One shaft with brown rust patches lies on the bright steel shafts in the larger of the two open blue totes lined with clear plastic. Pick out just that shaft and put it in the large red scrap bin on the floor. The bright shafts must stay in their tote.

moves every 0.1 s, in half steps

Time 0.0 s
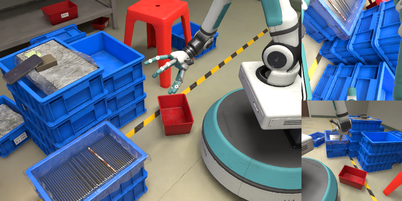C542 R508683491426545450440490579158t500410647i585472647m553573647r447573647l415472647e587562497

R500498500
R496500492503496500500t500504500i496501500m498497500r502497500l504501500
R488502480508492496500t500507500i493502500m496494500r504494500l507502500
R478502464515488494500t500510500i491503500m494492500r506492500l509503500
R469502449522482492500t500510500i490503500m494492500r506492500l510503500
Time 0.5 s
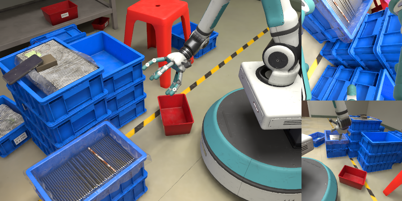C542 R504684485431551448434486574146t500419647i577475647m548565647r452565647l423475647e587562494

R462504442526478490500t500509500i490503500m494492500r506492500l510503500
R459506436529478490500t500506500i490504500m494491500r506491500l510504500
R457506432532480492500t500505500i490504500m494491500r506491500l510504500
R457506429531480494500t500505500i490504500m494491500r506491500l510504500
R454506430531480497500t500507500i490503500m493491500r507491500l510503500
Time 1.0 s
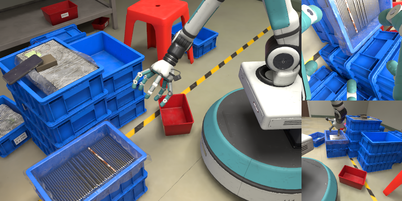C542 R494687469445568452421475556121t500429647i563480647m539554647r460554647l437480647e585560483

R450508429531478497500t500507500i489503500m493491500r507491500l511503500
R445512428531478499500t500508500i489503500m493491500r507491500l511503500
R441514430529478503500t500508500i489503500m493491500r507491500l511503500
R436516433527476504500t500509500i489504500m493491500r507491500l511504500
R429518438526474506500t500509500i489504500m493491500r507491500l511504500
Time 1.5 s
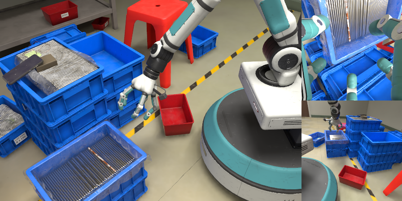C542 R477692449454581464411462526087t500442647i546485647m528540647r472540647l454485647e576564473

R423522443525472507500t500509500i489504500m493490500r507490500l511504500
R419524448524470509500t500510500i489504500m493490500r507490500l511504500
R417528456522470508500t500510500i488504500m493490500r507490500l512504500
R418532468520470503500t500511500i489503500m493491500r507491500l511503500
R426542477518468499500t500511499i494502499m496495499r504495499l506502499
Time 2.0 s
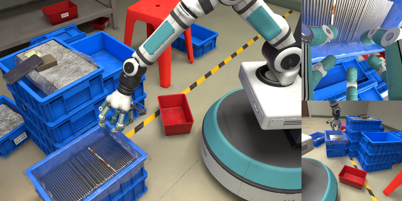C542 R458699437459586469411456496058t500456647i532490647m519527647r481527647l468490647e559577466

R439556484521468496500t500511499i496501499m497496499r503496499l504501499
R455566489521470493500t500511500
R465570492520472491500t500503499i493502498m496494498r504494498l507502498
R474570497521472486500t500513494i477507489m487481489r513481489l523507489
R480568499521472486500t500502500i500500501m501500500r499500500l500500501
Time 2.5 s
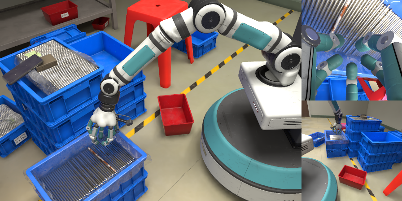C542 R445719435476595478414469460025t500473644i516494642m510514642r490514642l484494642e543597461

R486564502521474486500t500502500i499500500m500499500r500499500l501500500
R490558500520474485500t500509497i492503496m495494496r505494496l508503496
R493550499520474485500t500499501i507498502m504506503r496506503l493498502
R493544499518476487500
R494538501517478488500i512496505l488496505
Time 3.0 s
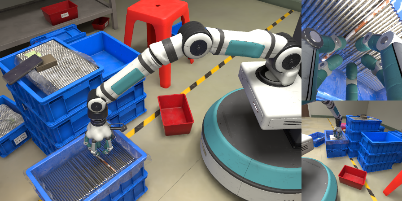C542 R443734435493599492423490437036t500473646i524492645m515520646r485520646l476492645e535618457

R499534502514480488500
R499528502512484492500
R499524502508488493500
R497516500504492498500
hold
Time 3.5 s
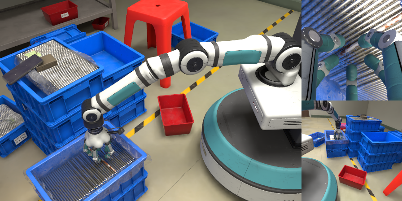C542 R443741435500600500431500427041t500471646i527491647m517523647r483523647l473491647e532633455

R500498500500500500500
hold
hold
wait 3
R502496501
hold
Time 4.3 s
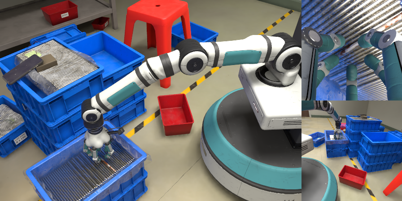C542 R443740436500600500431500428041t500471646i527491647m517523647r483523647l473491647e532633455

R502496501
hold
hold
R500504500500498500500
R499512502502496501500
R499520502
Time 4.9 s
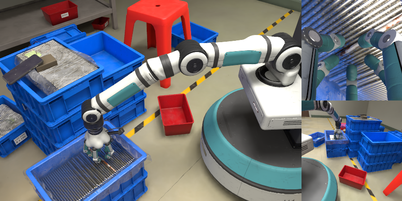C542 R443741436500600500432500427041t500471646i527491647m517523647r483523647l473491647e532634455

R499520502
R500518503
R500514503
R500508500
R500506500
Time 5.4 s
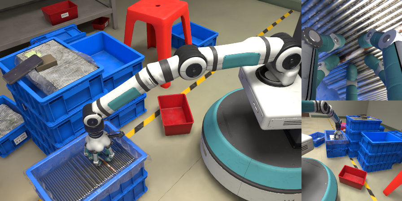C542 R442747436500600501432500426041t500471646i527491647m517523647r483523647l473491647e532639455

R500504500
R502502501
hold
hold
Ri501500500
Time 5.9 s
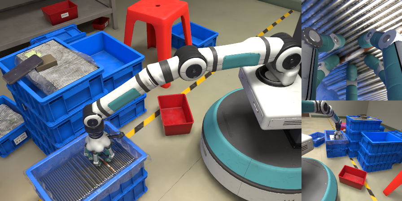C542 R442747436500600500432500426041t500471646i527491646m517522646r483523647l473491647e532639455

Rm500501500
Rt500499500
Rt500503500i497501500m498498500r502497500l503501500
Rt500504500i496501500m497497500r503496500l504502500
Rl505502500
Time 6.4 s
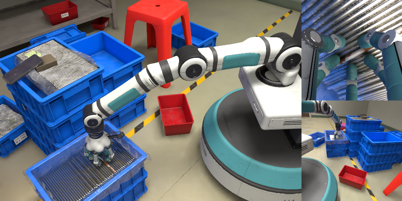C542 R442747436500600501432500426037t500473646i525492646m515521646r485521647l475492647e532639455

Rt500504500i496501500m497496500r503496500l505502500
Rt500504500i496501500m498496500r503496500l505501500
Ri496502500m498496500r503496500l505501500
Rt500504500i496502500m497496500r503496500l505501500
Rt500504500i496502500m497496500r503496500l505502500
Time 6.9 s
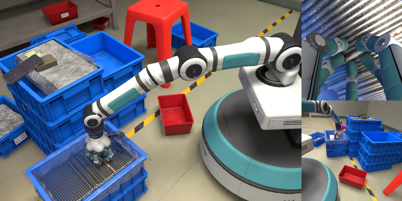C542 R442747436500600501432500426024t500479646i520494646m512516646r489516647l482494647e532639455

Rt500504500i496501500m497496500r503496500l505502500
Rt500504500i496501500m497496500r502498500l505502500
Rt500504501i495502500m500499500r500500499l505502500
Rt500504501i495502500m500501500l506503500
Rt500505500i495502500m501501500r499500500l506503499
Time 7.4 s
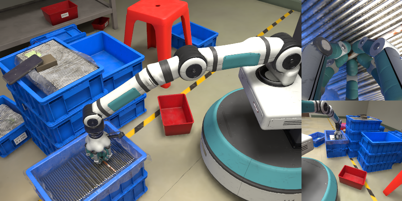C542 R442747436499600501432500426017t500485647i514495647m510514647r490514646l488495647e532639455

Rt500506500i495502500l506503499
Rt500506499i495502499l507503501
Rt500506499i494502499l507503501
R503504500t500507498i492503501
Rt500507498
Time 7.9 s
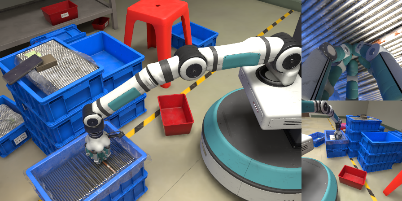C542 R442746436499600501432500427016t500489648i510497649m511516647r490515647l493498650e532639455

Rt500506497i494501496m497495497r503495497l508502496
Rt500506496i495501493m497494497r503494497l509502495
Rt500505496m497494497l508502495
hold
Rt500504497i495500497l507503496
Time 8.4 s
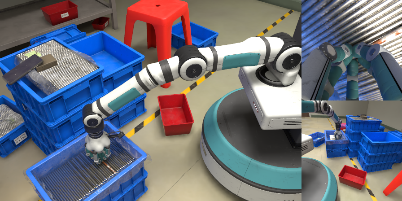C542 R442747436499600501432500427015t500490648i509499647m510515647r491515647l494499649e532639455

Rl506503496
hold
Rt500504497
R503504500498500499500l506504497
R503500500
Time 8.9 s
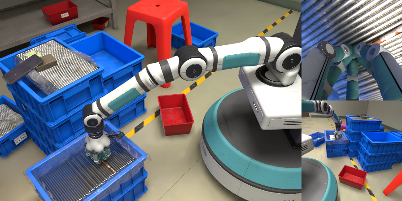C542 R442747436499600501432500427014t500489647i509498646m510515647r491515647l493499649e532639455

R506494499498500499500t500504498
R506486499
R505478497t500503498l505504497
R505470494
R508464493
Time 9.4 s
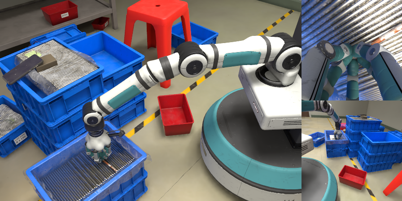C542 R443743435500600500432500427015t500489647i509498646m509515647r491515647l493499649e532635454

R511462493
R511470493l505505497
R507482495
Ri496502498
hold
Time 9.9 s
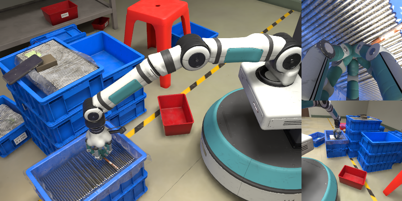C542 R445737434500600500432500427015t500489646i509498647m509514647r491515647l493499649e533628454

hold
hold
hold
hold
hold
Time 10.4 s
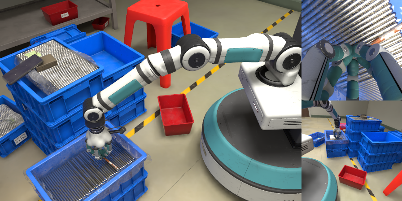C542 R445738434500600500432500427015t500489646i509498647m509515647r491515647l493499649e533628454

R500484500
R500468500499502502500
R504452498492502507500t500503498
R508444496484500513500
R513432497479498519500
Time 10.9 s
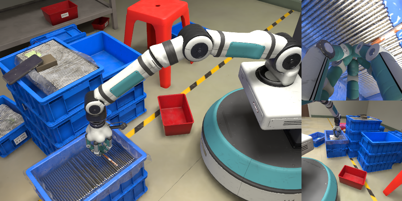C542 R445729433495600494432493427015t500488646i509498647m509515647r491515647l493499649e535617455

R518422499477500522500t500503498
R531416509475500521500
R542420521475500521500
R557436538478500521500
R567454551481502518500l504505497
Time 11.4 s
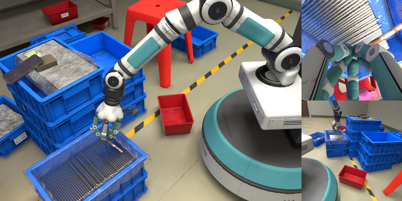C542 R452711435477594475436466431015t500488646i509498647m509515647r492515647l493499649e549588463

R571474562484504513500
R571488565487504510500
R570500566491504508500
R569504568491506508500
R567508569492508507500
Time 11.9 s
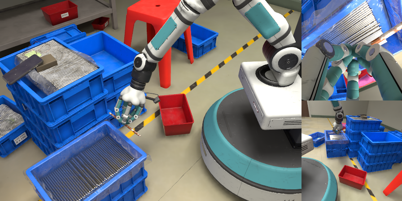C542 R472707453464587465438450440015t500488646i509498647m509515647r492515647l493499649e561575474

R566508571492510507500
R563512571494510508500
R562514573494510508500
R559518573495512506500
R555518575496512505500
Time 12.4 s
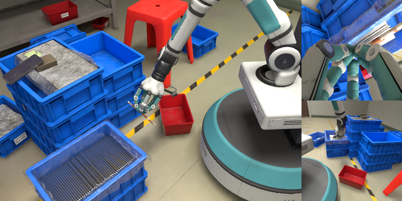C542 R489710472455582464436442449015t500488646i509498647m509515647r492515647l493499649e567571484

R554520577499512502500
R551524577500512500500
R548526577503512497500
R545526578505512494500
R545528578508514491500
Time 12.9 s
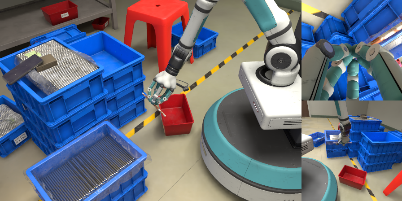C542 R502717493452582469430443456015t500488646i509498647m509515647r492515647l493499649e569572495

R545528578507512488500
R544528579508512483500
R543528578509512482500
R542532575512510479500
R542536575513510477500
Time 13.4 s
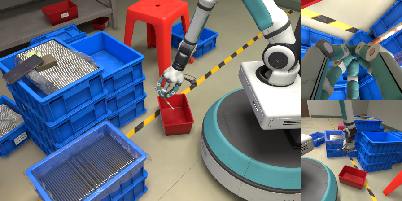C542 R514725514462591481418458461015t500488646i509498647m509515647r492515647l493499649e570575505

R539542573512508476500
R537550568510506478500
R534558563510506478500
R532564556510506478500
R526570547511502480500
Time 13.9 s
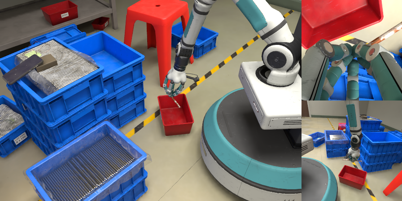C542 R524740532481598491409479463015t500488646i509498647m509515647r492515647l493499649e566584514

R521576538511500480500
R514574527508500481500
R509566518508502483500
R505556509507502488500
R503546505506500489500
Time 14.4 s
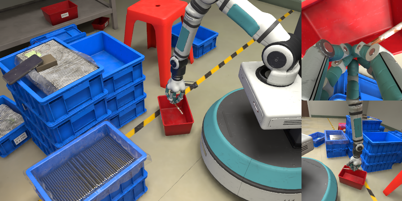C542 R528759539497600498407496463015t500488646i509498647m509515647r492515647l493499649e556600520

R502532501
R501520498
R501510498
hold
Rl504505497
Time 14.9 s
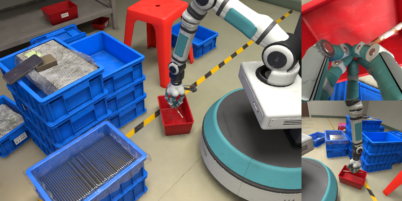C542 R528765539500600499407499462015t500488646i509498647m509515647r492515647l493499649e554605521

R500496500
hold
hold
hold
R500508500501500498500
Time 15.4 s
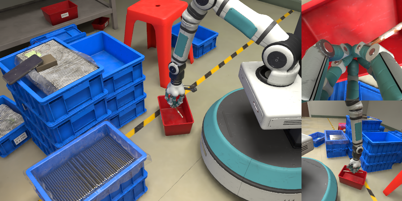C542 R528765539500600500407499463015t500488646i509498647m509515647r492515647l494499649e554605521

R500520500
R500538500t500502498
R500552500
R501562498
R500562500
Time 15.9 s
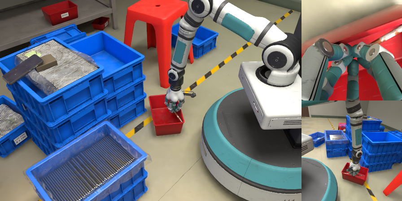C542 R528776539500600500407500463015t500489645i509498647m509515647r492515647l494499649e550615523

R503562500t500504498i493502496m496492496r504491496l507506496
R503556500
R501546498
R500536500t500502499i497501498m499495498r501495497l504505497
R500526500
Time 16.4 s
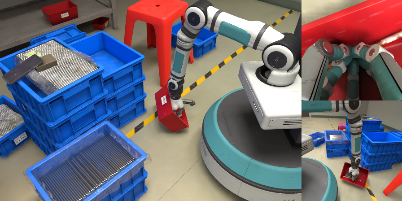C542 R528789539501600500407501463013t500489645i508499646m508515647r493514647l494499649e548628525

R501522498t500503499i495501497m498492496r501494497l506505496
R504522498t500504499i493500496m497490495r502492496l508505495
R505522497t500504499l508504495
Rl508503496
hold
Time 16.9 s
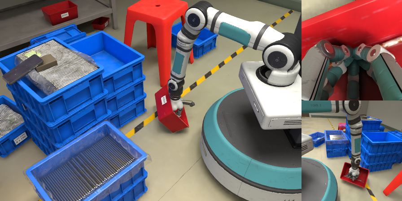C542 R527790540498600501407499463014t500492644i508501645m507518647r492515647l495500648e548629525

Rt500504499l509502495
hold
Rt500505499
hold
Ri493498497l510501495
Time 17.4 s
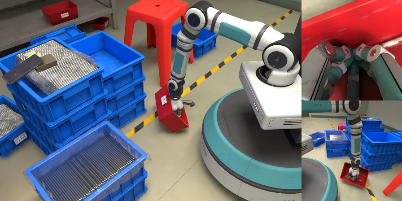C542 R527790540498600501407498463014t500493645i508502645m507518647r492516647l495500648e548629525

hold
R504510498499504494500
R497498503498508496500
R492494504498514496500
R485492503500520497500
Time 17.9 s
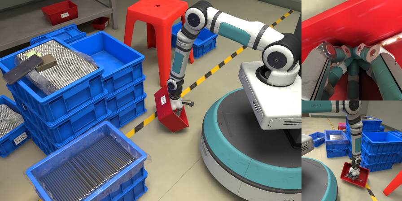C542 R526790541499600500405500468014t500491646i508500646m507517647r492515647l494500649e548629525

R479492501500522497500
R472492503500520500500i493500496
R472494500500514500500
R480498499
R493498499
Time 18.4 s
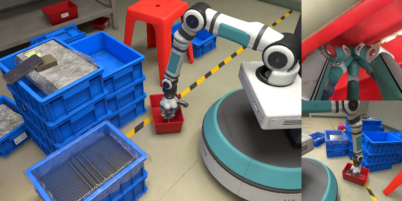C542 R520789541501600500402501482013t500491646i508500646m507516647r492515647l494500649e546629522

hold
R500498500t500506498i494500497m499492496r502492496l509501495
Rt500503498i496500498m500494497r501494497l507501496
Ri497500498
Rr501494498l506502497
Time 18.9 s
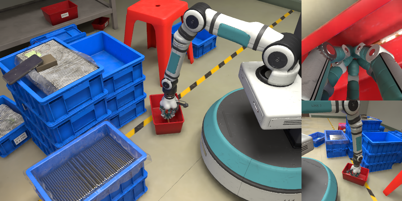C542 R520789541501600500402501482014t500490646i508499646m507516646r492515646l494499649e546630522

hold
R503498500500502500500
R507496501500506500500t500503498
R512494502500506503500
R517492501l506503496
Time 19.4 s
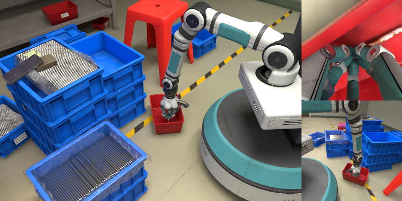C542 R521789541500600500401500485012t500490646i508500646m508513645r492515647l494500649e547629523

R520492501t500504497i494501497m498495498r503492496l508504495
R519494502t500504498i495501497
R519496502l507504496
R513494503t500503498r503493496
hold
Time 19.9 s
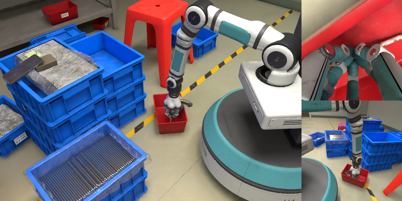C542 R526787541500600500401500485012t500490646i508500646m507512645r492515647l494500649e548627525

R496496499l506504496
R486500499t500502498i496501498m499497499r502493497l505504497
R477500497t500502499i497501499m500498500r502494498l504504498
R480502497m500498499r502494497
R484502497t500502499m500497499r502494497
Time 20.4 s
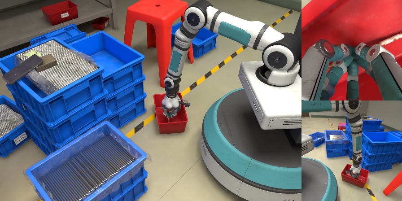C542 R522788541500600500401500485013t500489645i508500646m507513646r491515647l494500649e547628523

R491500498l504504497
R496498499
hold
hold
hold
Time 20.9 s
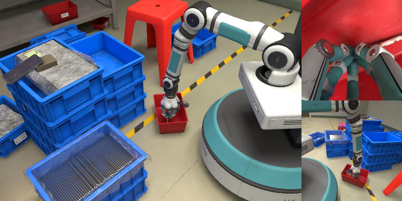C542 R521788541500600500401500485013t500489645i508500646m507513646r491515647l494500649e547628523

hold
hold
hold
hold
hold
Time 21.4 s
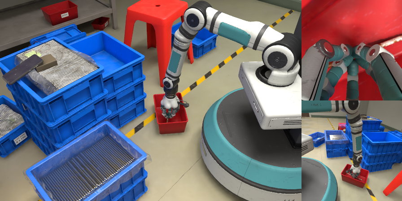C542 R521788541500600500401500485013t500489645i508500646m507513646r491515647l494500649e547628523

hold
hold
hold
hold
hold
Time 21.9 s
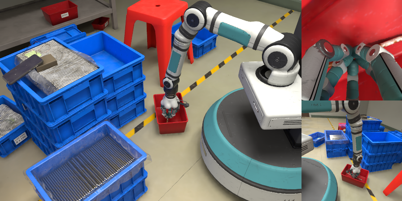C542 R521788541500600500401500485013t500489645i508500646m507513646r491515647l494500649e547628523

hold
hold
Rt500502499
hold
hold
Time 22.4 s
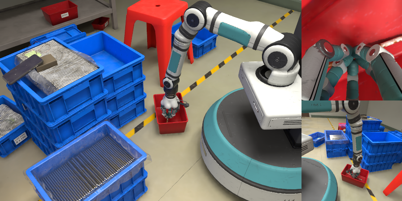C542 R521788541500600500401500485013t500489645i508500646m507513646r491515647l494500649e547628523

hold
hold
hold
hold
hold
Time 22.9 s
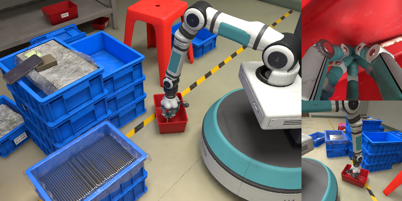C542 R521788541500600500401500485013t500489645i508500646m507513646r491515647l494500649e547628523

Rt500501499
hold
hold
hold
Ri496501498
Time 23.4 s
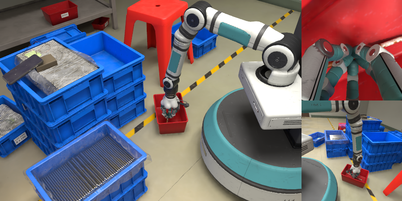C542 R521788541500600500401500485013t500489645i508499646m507513646r491515647l494500649e547628523

hold
hold
hold
hold
Rt500502499
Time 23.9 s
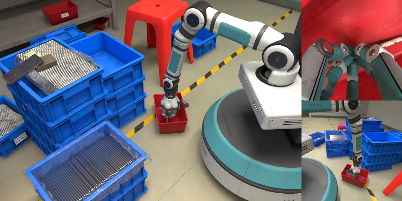C542 R521788541500600500401500485013t500489645i508499646m507512646r491515647l494500649e547628523

hold
hold
hold
hold
hold
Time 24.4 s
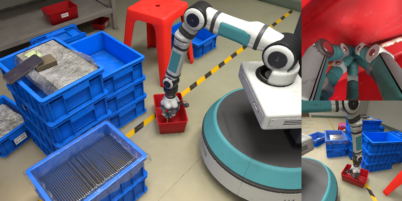C542 R521788541500600500401500485013t500489645i508499646m507512646r491515647l494500649e547628523

R500500500
R499504502498500499500
R497508500
R497508500
R498508499
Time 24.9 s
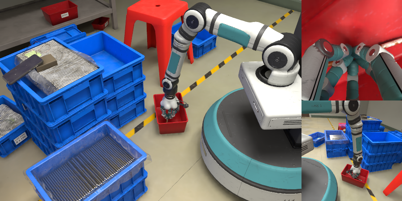C542 R521790541500600499401500485013t500489645i508499646m507512646r491515647l494500649e547630523

R497510500i496501498
R497510500t500502499
R498508499
R498506499t500496501i498500501m501499501r500498500l500502501
Rt500498501i495501503m499497501r501496501
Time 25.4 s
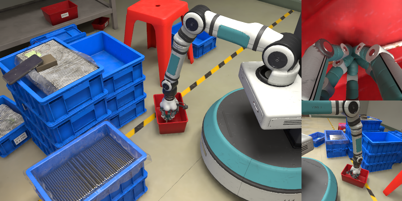C542 R520792541500600500401500485012t500488645i508499647m507512646r492513646l494500649e546632523

R500498500
Rm498496500r502496500
Rt500502500m497495500r503494500
R503502500m497494499r503494499
Rt500502500m496493501r504493499
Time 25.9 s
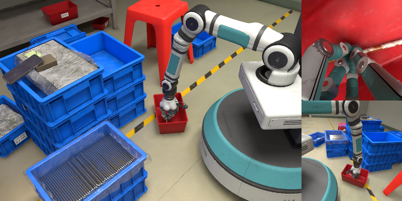C542 R520791541500600500401500485010t500486647i507498651m506510648r493511648l493499650e546632523

Rt500503499m496492500r505492500
Ri496503498m496493500
Rt500504499
Ri497504498
R500500500500500500500m496495498
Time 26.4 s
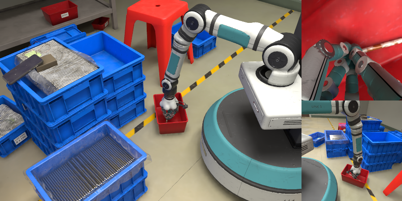C542 R520791541500600500401499485007t500486648i507496651m505507651r493511652l493499651e546631523

Rt500504498
Rt500504498
Ri498503498r506491496
Rm496495497
R500498500i499503499r506491496l501504499
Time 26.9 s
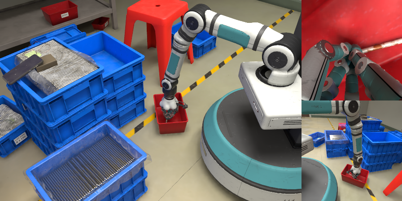C542 R520791541499600500401499485008t500487647i506497650m504508651r492511653l493499651e546631523

Rm496495497
Rt500499498i498504498m495494496
Rt500501497i494505496m492490494r509487493l506506496
hold
Rt500500498i499505498m494494496r507490494l503505498
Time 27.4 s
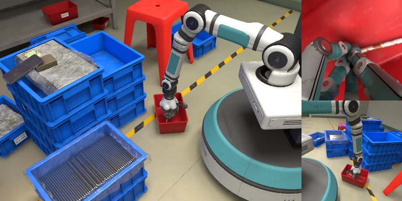C542 R520791541500600500401500485007t500485646i505496650m503507650r492510653l493499650e546631523

Rt500494499i510502499m500502499r500500496l492502500
Rt500488500i522498500m507513499r493508496l482498499
Rt500488500i522498498m508514498r492509495l482498497
Rt500493501i517497497m508514499r494507496l483497498
Ri507498497m505506497r497505498l491497498
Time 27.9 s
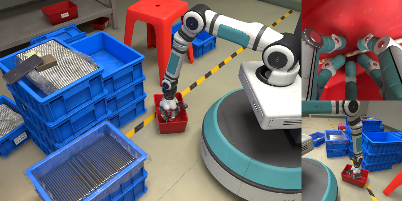C542 R520791541500600500401500485031t500473646i524495648m509518649r485517647l478497648e546631523

Rt500501500i502499498m503502498l497498499
Rt500501500i500499499l500498499
R504496498t500501500i499499500m502500500
R507490495501502498500t500501500l501498500
R505472497i498499500r501500500
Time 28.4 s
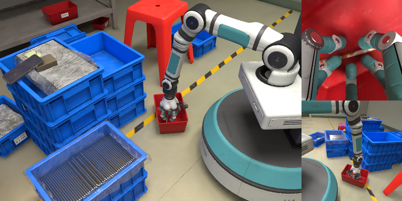C542 R520790540500600500401500486034t500474646i526493647m512520647r484520647l475494647e546630523

R503448500t500499500i501499500m503502500r499502500l498498500
R500428500t500495501i504498500m505505500r497505500l495498500
R500420500t500492501i508497500m507508500r495507500l492497500
R500416500499500504500t500490500i510496500m507509500r494509500l490496500
R501416498498500509500t500489500i510496500m508510500r494510500l490495500
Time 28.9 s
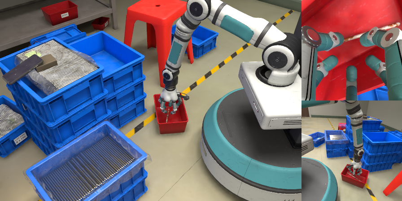C542 R521772540499600500401499486049t500467647i531490646m518526647r481526647l469491647e550614521

R501416496497500513500t500489500i511496500m508510500r493510500l489495500
R499416494497500516500t500490500i511496500m507509500r493510500l489496500
R499416489497500516500t500493500
R497418485497500516500
R497422482496500517500r499501500
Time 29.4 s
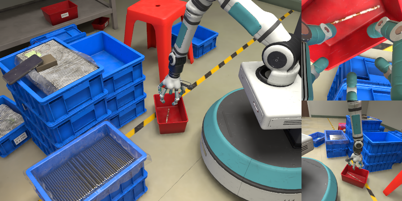C542 R520752538487599498402487486077t500453647i544486647m527537647r473538647l456486647e559593517

R497428482496500517500
R497438482497500516500
R497450482499500514500
R498464486498500512500
R500474490498498509500
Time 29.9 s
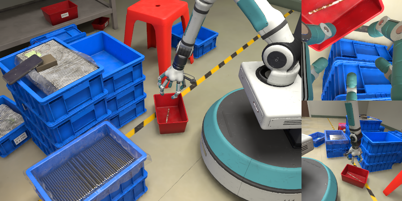C542 R519735533472596497405472487078t500453647i545485647m527538647r472538647l455485647e567581512

R499484494498498506500
hold
hold
hold
hold
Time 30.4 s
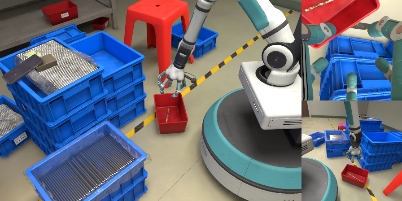C542 R519733533470595495406469487078t500453647i545485647m527538647r472538647l455485647e569580512

hold
R501500498
hold
hold
hold
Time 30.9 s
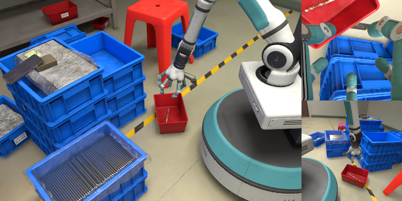C542 R519734532470595495406469487078t500453647i545485647m527538647r472538647l455485647e569580512

hold
hold
hold
hold
hold
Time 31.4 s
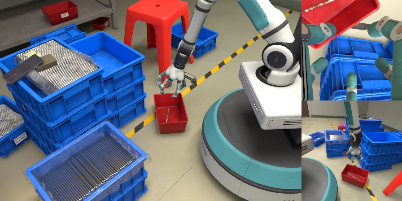C542 R519733532470595495406469487078t500453647i545485647m527538647r472538647l455485647e569580512

hold
hold
hold
hold
hold
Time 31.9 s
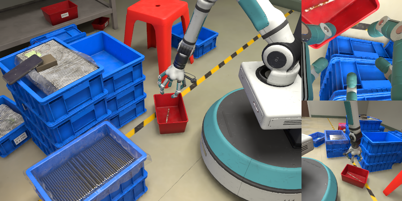C542 R519733532470595495406469487078t500453647i545485647m527538647r472538647l455485647e569580512

hold
hold
hold
hold
hold
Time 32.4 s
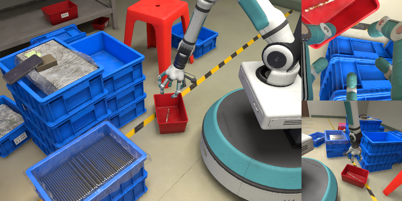C542 R519733532470595495406469487078t500453647i545485647m527538647r472538647l455485647e569580512

done
